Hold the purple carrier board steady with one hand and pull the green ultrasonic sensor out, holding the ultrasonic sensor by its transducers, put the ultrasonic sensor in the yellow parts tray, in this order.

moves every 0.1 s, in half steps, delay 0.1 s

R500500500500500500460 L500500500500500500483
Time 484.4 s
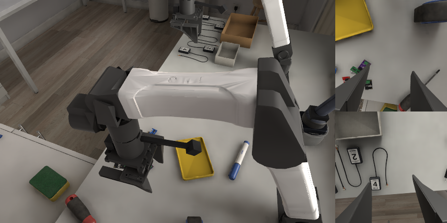C547 R530622457499600500474500403075 L492626314499600501475501403075

R497500489501494503460
R489500469503484506460
R481500450506474510460
R473500434509464514474
R470502428510460516500
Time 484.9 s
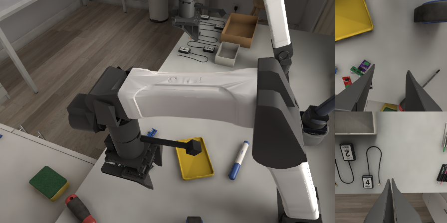C547 R526623449494600502488501401000 L492626314499600501475501403058

R471502426510460516500
R472500424510460516500
R472500424510460516500
R470500424510458516500
R470502424510458516500
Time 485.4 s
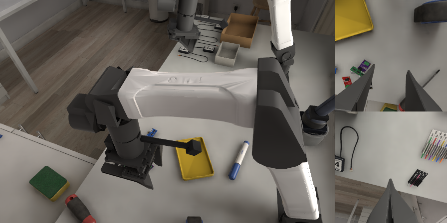C547 R520623431480598505520509402000 L492626314499600501475501403058

R470502424510458516500
R472502424510460516500
R471502422510460516500
R471504422510460516500
R471506422510458516500
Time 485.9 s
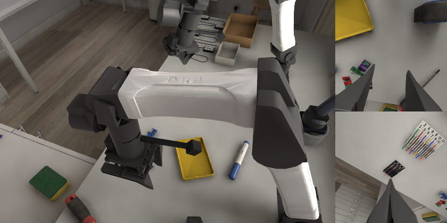C547 R513624413466594503548520414000 L492626314499600501475501403058

R468506423510458516500
R468508423510460516500
R468508423510460516500
R467508424510460516500
R467508424510458516500
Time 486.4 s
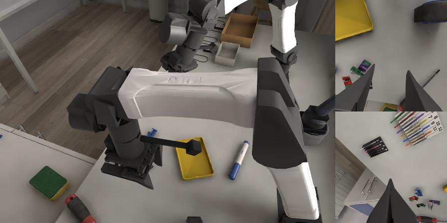C547 R505626393453588496571534438000 L492626314499600501475501403058

R467510424510460516500
R470510424509460518500
R471510426509460518500
R472510429510458516500
R472514429511458517500 L494502511500504500500
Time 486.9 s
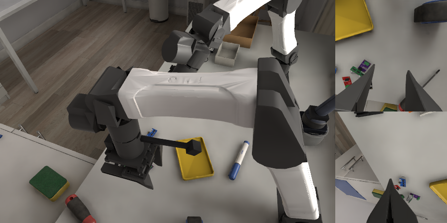C547 R498628376445582485581548466000 L492626314499600501475501403058

R472512429510458516500 L486504527500512500500
R470512432510460516500 L478508543499520502500
R471514431510460516500 L471514557501526503500
R474518433510460516500 L470518561500528500500
R477520432508458515500 L470524561500530500500
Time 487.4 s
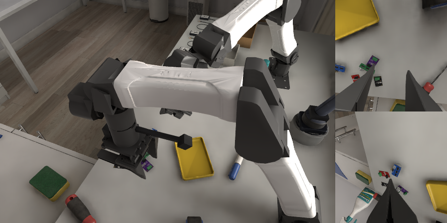C547 R493631363442577475581559493000 L486629324498600502461501408058

R478520434508458515500 L471528560500532500500
R476518438507458517500 L474530559499532502500
R475518440509458518500 L476530555499530502500
R475518440510458516500 L477528549500528500500
R478518442510458516500 L482524538500526500500
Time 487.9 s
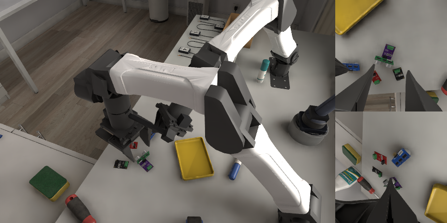C547 R487635349443572461570568523000 L480635337496600503440500420058

R478520443508458515500 L488520528498520499500
R480520447508462515500 L494512515498512499500
R484520453506464514500
R487516464505472512500 L502502501
R493514465504474509500 L508500506502500496500
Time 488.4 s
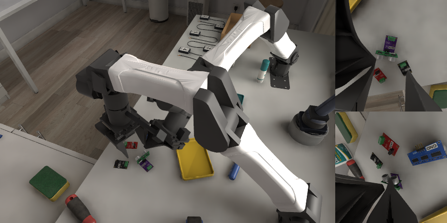C547 R482639339446569451553573544000 L476638340494600500433496426057

R500512470503480504500
R504508475499484502500
hold
hold
R510502472 L533504528515494488500
R515496463495486502500 L542508533518494487500
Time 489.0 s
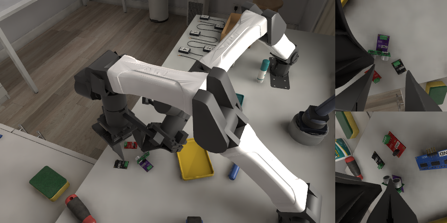C547 R481640338447569451550573548000 L475638338492600498431493428057

R519488454491486504500 L548512538521494486500
R520482445486484509500 L551512545524494483500
R521488437484482510500 L553512545525494482500
R522496431482480509500 L553510545524494481500
R523506429483476507500 L550510546
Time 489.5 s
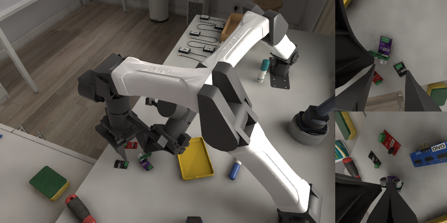C547 R483641337444568453550573546000 L477640339491600502431495428057

R523514429
R525520430
R525522430
hold
R530522434
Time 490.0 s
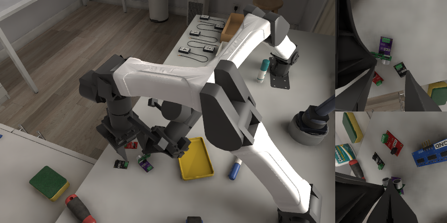C547 R482641336439564454548577542000 L477640338490599502429495429056

L551506549521488477500
hold
hold
R539518430490462493500 L560510554522486475500
R546514420489460494500 L566512559523484473500
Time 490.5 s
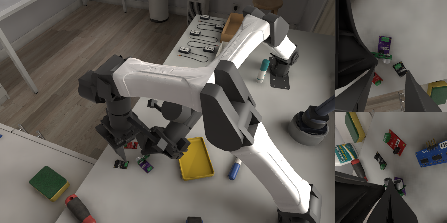C547 R482641336438563453547578542000 L477640338489599502429494430056

R551512410487458495500 L573514563
R556510401486456497500 L578514567522482471500
R559514395485452499500 L579514574525480470500
R554510395483450502500 L573506585
R542504411484456505500
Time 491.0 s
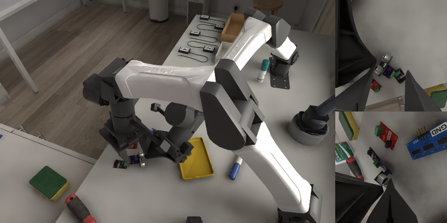C547 R487644328444562446546578542000 L482642342494600503431498428058

R515498463 L530500529
L515498510506494492500
R503500490
hold
hold
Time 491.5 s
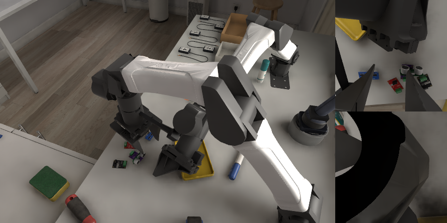C547 R491644321449559437540581543000 L487642347500599510434508425058

R509500496499494502500 L506488505505498494466
R515500506500494500500 L499480502
R525498522503494499500 L492474498502508496500
R531492532504496500500 L489478494499520497500
R533486544504498500500 L485482494498530499500
R533482553505500498500 L482486495498538499500
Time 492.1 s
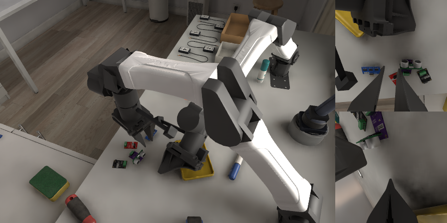C547 R495644326451560438540580545000 L484638346501599511429509430024

R533480562505500498500 L482490495497542501500
R531478566505502498500 L483494493497544501500
R529480567505502498500 L483494493496544503500
R527478566505500498500 L482496495496544503500
R526480567506500497500 L482498495496544503500
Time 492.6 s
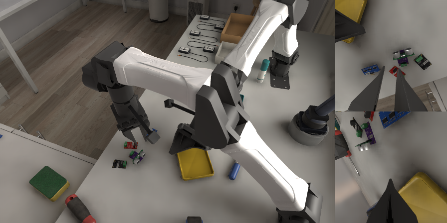C547 R502640340451564441542577548000 L479636346502600510410506457024

R529482567506500497500 L491498491494544499500
R527486557506500497500 L500500487490544497500
R523490546505500498500 L507500483489544494500
R515494528 L510502480488544494500
R509498514503500499500 L510502480488544492500
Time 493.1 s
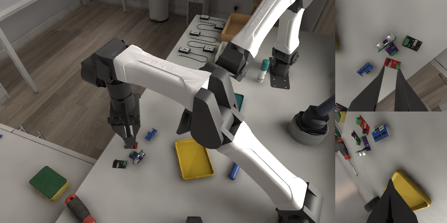C547 R508636353452567444544574551000 L473636347497600509400498491024

L510504480487544491500
L511504483487544491500
L516506481487544491500
L519508481487544491500
L518506482488544494500
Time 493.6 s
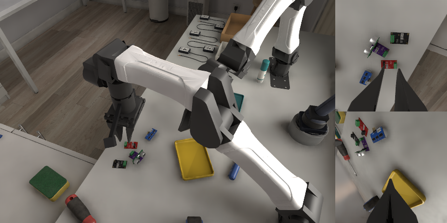C547 R508636354452568445544573552000 L470637346498600505403497525024

L508504488492544498500
L504504493496538500500
L499504497497530501500
L498502499499520502500
hold
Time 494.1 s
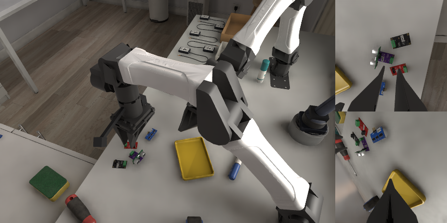C547 R508636354452568445544573551000 L472639344501600500415501552024

hold
hold
L499502502503500506500
L500510504508498511500
L500520504508498511500
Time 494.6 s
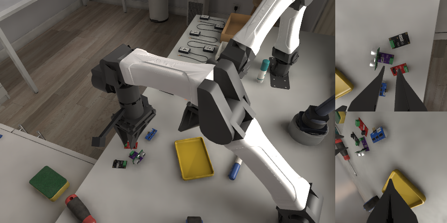C547 R508636354452568445544573552000 L472639345499600501416499554024

L499526502506498510500
L499530502
L499530502
L499526502
L499522502
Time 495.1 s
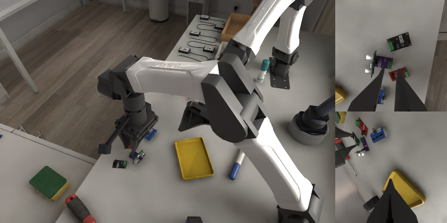C547 R508636354452568445544573552000 L472646345494600505416493553024

L500518500
L500514500
hold
hold
hold
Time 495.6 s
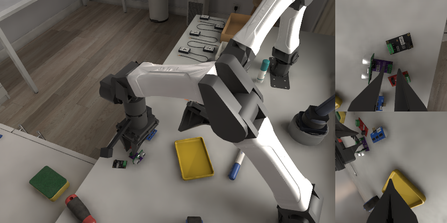C547 R508636354452568445544573552000 L472649345494600505416492553024

L503508499502498496500
L506510497503498495500
L507510499
hold
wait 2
L500502500501498498482
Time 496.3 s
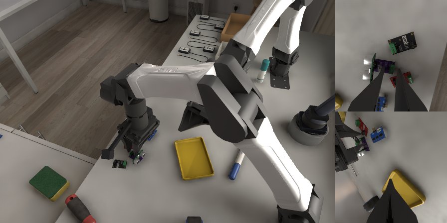C547 R508636354452568445544573552000 L473650345496600506415494553024

hold
hold
L502502501500500500500
hold
L501502498500500500497
L501498498
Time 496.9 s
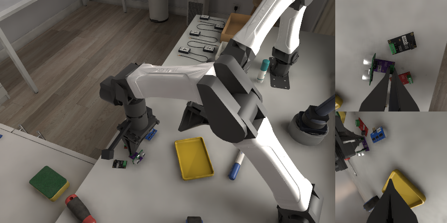C547 R508636354452568445544573552000 L473650345496600506415494553006

L502492501501500498504
L502484501
L500474500
L500474500
L502476501
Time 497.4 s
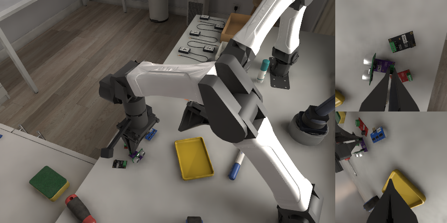C547 R508636354452568445544573552000 L473647345497600506415494553006

L502482501
hold
hold
hold
L501496498500490500500
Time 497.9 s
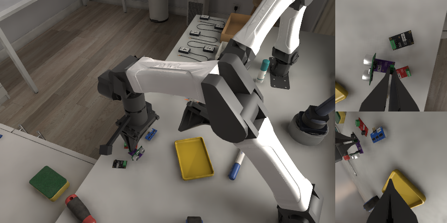C547 R508636354452568445544573552000 L473645345497600506415494553006

L502496496500480500500
L505498496501468498500
L507500495502460496500
L507500495502456496500
L506502492502456496500
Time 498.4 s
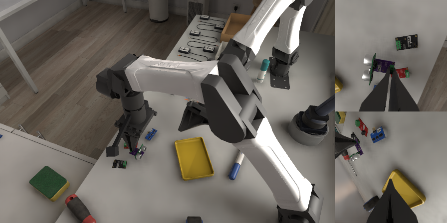C547 R508636354452568445544573552000 L474644344496600506405495531006

L508502493502456496500
L508500493502456496500
L508500493502456496500
L508500493502456496500
L507502495500456496500
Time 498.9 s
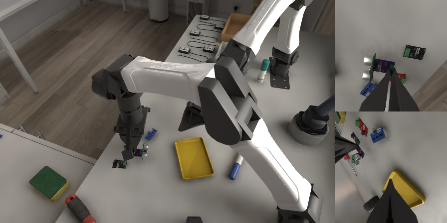C547 R508636354452568445544573552000 L475644342496600506400496492006

L507502495500456496500
L507500495502454496500
L508500493502454496500
L508502493502456496500
L506500492502456496500
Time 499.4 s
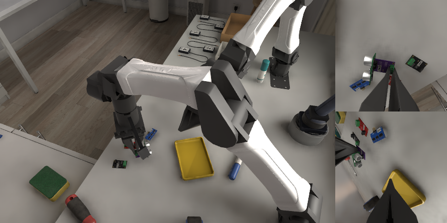C547 R508636354452568445544573552000 L477644341496600506408499461006

L506500492502456496500
L505500494502456496500
L507502495502456496500
L507502495502454496500
L508502493502454496500
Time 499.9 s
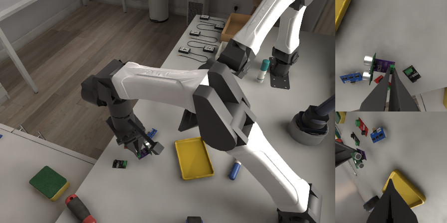C547 R508636354452568445544573552000 L478644339496600506427501432006

L507500495502456496500
L507498495503456499500
L507498495503456499500
L507498495503456499500
L505498494503456499500
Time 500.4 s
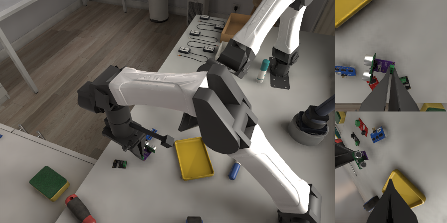C547 R508636354452568445544573552000 L480644338496600506458503409006

L505498494503456499500
L505500494504454497500
L505498494504454497500
L503498495503456499500
L503500495503456499500
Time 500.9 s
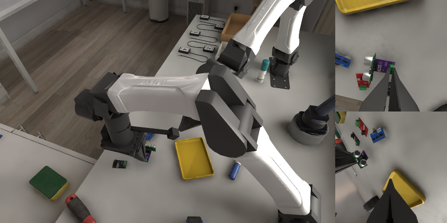C547 R508636354452568445544573552000 L481644336496600506490505401006

L505500496503456499500
L505500494503456499500
L505500494503456499500
L505500494503456499500
L505502494503454499500
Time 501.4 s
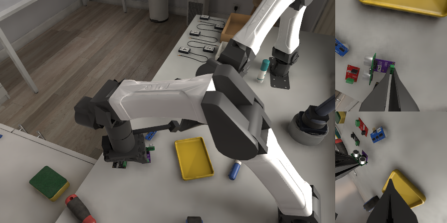C547 R508636354452568445544573552000 L483645334495600506528507404006

L504502493503454499500
L504502493504456497500
L504502493503456499500
L505504494503456499500
L505504496503456499500
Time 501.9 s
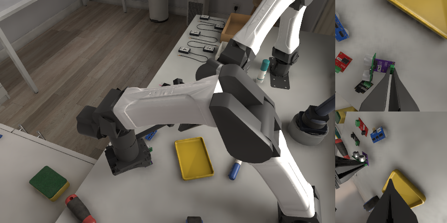C547 R508636354452568445544573552000 L484646333495600506557507418006

L505506494503456499500
L503504495503462499500
L503504495503470499500
L501502498500480500500
L500500500500490500500
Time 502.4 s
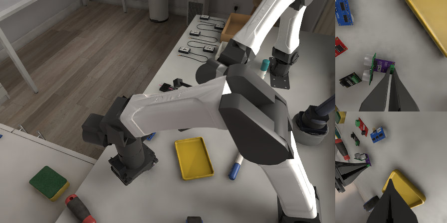C547 R508636354452568445544573552000 L485647332495600505577507436006

hold
hold
L500504500
L500510500
L500514500
L498512499
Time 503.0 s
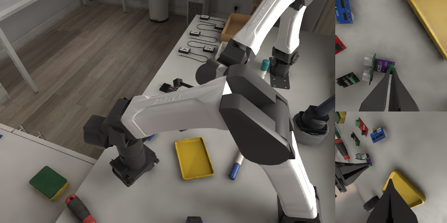C547 R508636354452568445544573552000 L485649331495600505577507437006

L498512499
L499512502
hold
hold
L498504499500500500516
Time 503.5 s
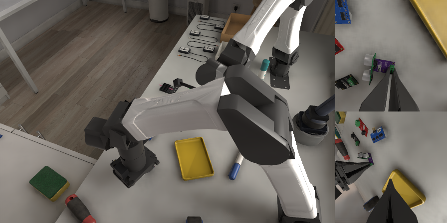C547 R508636354452568445544573552000 L485650332495600505577508437006

L498502499
L500494500
L500486500
L499472502
L496462503500502500500
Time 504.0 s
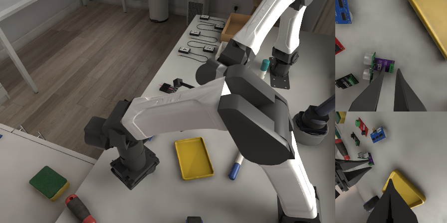C547 R508636354452568445544573552000 L485648332495600505577507437022

L495464502499512502500
L495472504499526502500
L496480503499536502500
L498486504497542501500
L497490505497544501500
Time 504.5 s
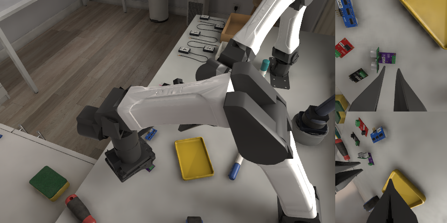C547 R508636354452568445544573552000 L484642332495600506563508423022

L497490505497544501500
L497490505497542501500
L497492505496542503500
L496492507496544503500
L495494509497544501500
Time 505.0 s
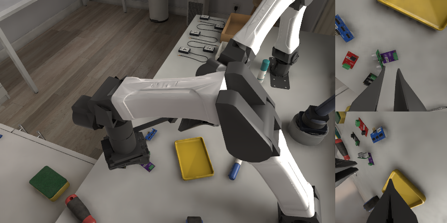C547 R508636354452568445544573552000 L483639334495600505533507406022

L495496509497544501500
R500500500 L495496509497542501500
R492504494 L495496509497542501500
R481506485 L494498508497542501500
R471512474 L493500510496544503500
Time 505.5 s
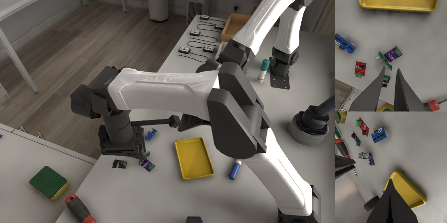C547 R506637352452568444544573551000 L481638337495600506496506400022

R466514466 L493500510496544503500
R462516465501502498500 L492498512497544501500
R461516462 L492500512497542501500
R462516460 L492500512497542501500
R462516460 L492502512497542501500
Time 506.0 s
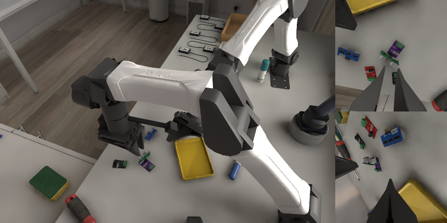C547 R498639344452568445544574551000 L480638339495600506466504406022

R465516464 L489502512496544503500
R471514469 L489502512496542503500
R478512477501502498500 L492500512497538501500
R483510485 L494502508497530501500
R491508491 L497502505498518499500
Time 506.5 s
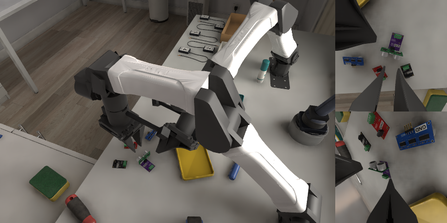C547 R491641337452568445545573551000 L477638342495600506439502421022

hold
R500504500
hold
R500506500 L501502498500502500536
R496506495499502502500 L506506497
R492504489498502504500 L513510496499500502500
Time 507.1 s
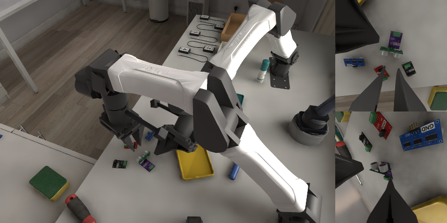C547 R491641336452568445545574551000 L477638342495600506437502423035

R486502484495502504500 L514510494498498504500
R483502480495500506500 L512510495
R483504480494500508500 L509510496500498504500
R486508484495500506500 L508508497
R488508489495500504500
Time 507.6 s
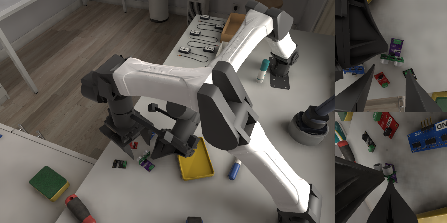C547 R488642333449564443542577548000 L480641341494600505437500422058

R491508491
R495504493 L498498499
hold
hold
hold
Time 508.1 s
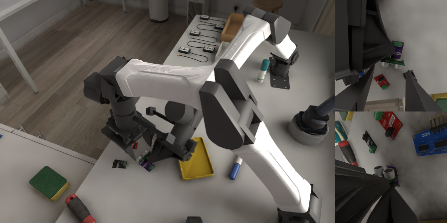C547 R486643332448562442541578547000 L481642341494600505437500422058

R494504499
R489506499497500501500
R492510498
R495512497
R496512498
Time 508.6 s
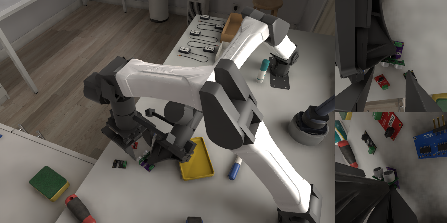C547 R485645332448562441540579547000 L481642341494600505437500422058

R502520501501500498500
R518548514509500487500
R537584528518500473500
R558616544527502460500
R573638556534502452500
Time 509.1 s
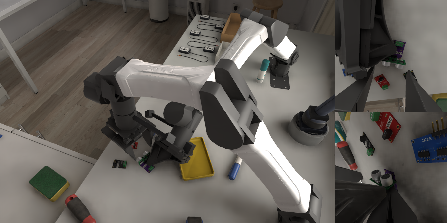C547 R486648331449563441541578547000 L481642341494600505437500422058

R573640558535504450500
R573636558
hold
hold
L495504497500500504500
L493510496500502504500
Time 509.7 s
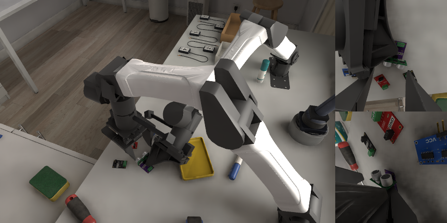C547 R486649331449563442541578547000 L481642341494600505437500422058

L493516496
L495518497
L496518498
L496518498
L497516496
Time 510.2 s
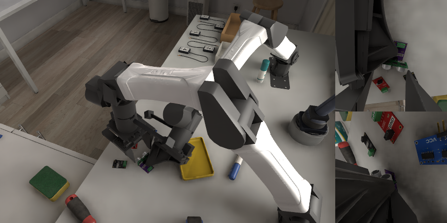C547 R486649331448563442541578547000 L480645340492600505437499422058

L497514496
L499510497
L498506499
hold
hold
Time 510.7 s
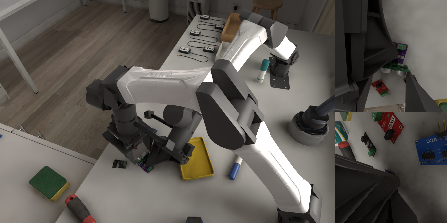C547 R486649331448563442541578547000 L480647340492600505437499422058

L496506495498502499500
L496510491
L496510491499502497500
hold
hold
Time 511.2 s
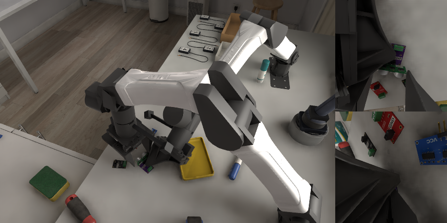C547 R485649331448562441541578547000 L479649339493600505436500423058

hold
L500500500500502500478
hold
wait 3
L498498499
L498492499498500499490
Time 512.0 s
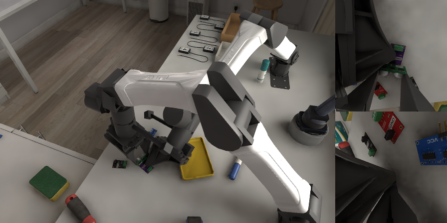C547 R485648331448562441541578547000 L479649339493600505436500423041

L500488500
L500484500
L500482500
L499482497
L499478497
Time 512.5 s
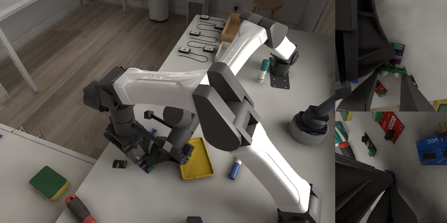C547 R485648331448562441541578547000 L479646339494600505436500423041

L498476499
L496476498
L497478501
hold
hold
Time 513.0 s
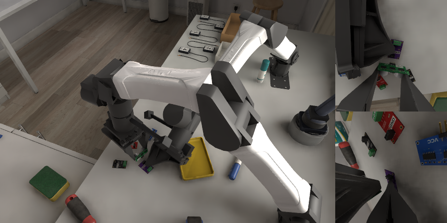C547 R485648331448562441541578547000 L479641340494600505436500423041

hold
R556598549526502462500 L497498501
R534562534517502475500 L496496503
R519526519510500485500 L494494503
R506496505503500495500 L495494504
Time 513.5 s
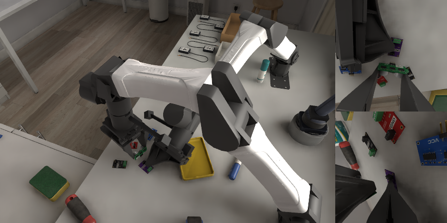C547 R484647331447560441539580546000 L478641340494600505436500423041

R510484503503500495500 L495494504
R513476505 L496496503
R526472516500506496500
R539468529499512497500
R547462556499518497500 L502500496
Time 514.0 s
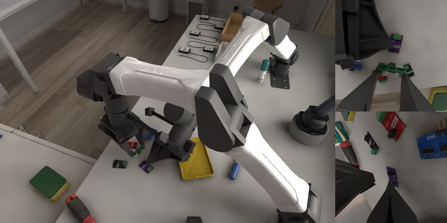C547 R488641333446562443542579545000 L477639341494600505436500423041

R544452579498522499500 L507502495
R533450598498522499500 L526504493496500498500
R519454611497522501500 L545502492494500495500
R505458617497520501500 L564496497493498492500
R496462617499520502500 L580494503491498491500
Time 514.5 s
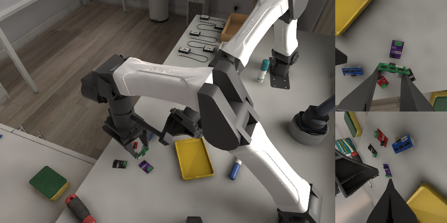C547 R495632353438562451549579538000 L483640340497600502435500424041

R484464618499520502500 L589494503491498491500
R479470620500518500500 L593500503489500490500
R471474618500516500500 L594504501489500490500
R463478616502516501500 L591510502489500490500
R455482614502516501500 L582514502491500491500
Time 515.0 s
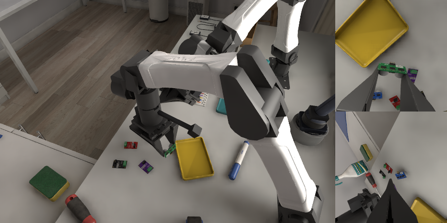C547 R490625380431561461553579530000 L505640340507600495436500423041

R450486609503514499500 L572518501491500491500
R454488593501512498500 L554520501493500492500
R460492574500508500500 L538520501494498495500
R477498544501504498500 L520512501
L508504502498500499500
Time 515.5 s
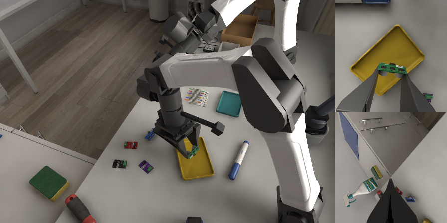C547 R480622402427561468555579525000 L518644341514598488436500423041

hold
R500504500
L500502500
L500510500
L500520500
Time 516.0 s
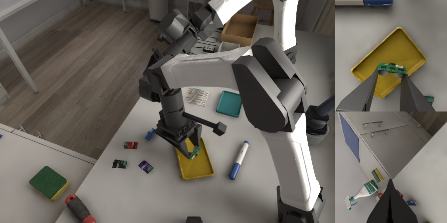C547 R479622404427561469556579525000 L519645341514598488436499423041

L501528498
L500528500
L500522500
L500516500
hold
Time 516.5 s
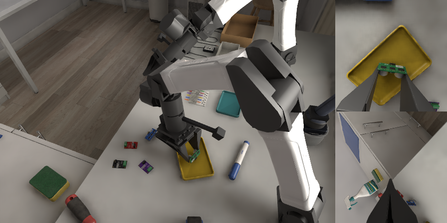C547 R479622404427561469556579525000 L519650341514598488436499423041

hold
hold
L500502500500500500521
L500500500
L500496500502500501500
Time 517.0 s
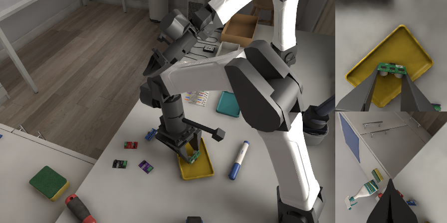C547 R479622404427561469556579525000 L519650341514598488436500423062

L500490500
L499476502506500505500
L499460502511500510500
L498438504516500517500
L498424504521500520500
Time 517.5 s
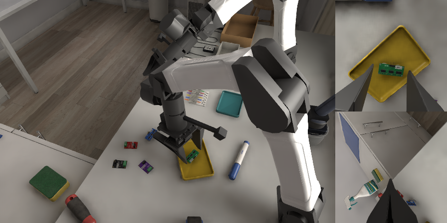C547 R479622404427561469556579525000 L518643341508599493436500423062

L499426502521500520500
L499440502519502516500
L499464502
hold
L500496500502500501500
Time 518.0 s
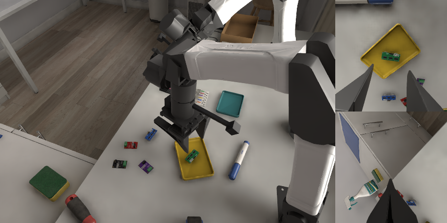C547 R479622403427561469556579525000 L518632341497600505436502423062

hold
hold
hold
hold
hold
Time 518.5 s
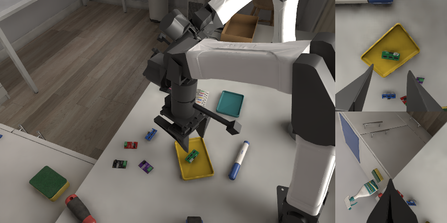C547 R479622403427561469556579525000 L518632341497600505436502423062

hold
hold
hold
hold
hold
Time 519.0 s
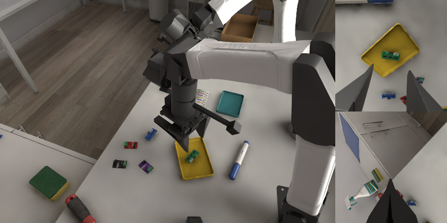C547 R479622403427561469556579525000 L518632341497600505436502423062

done
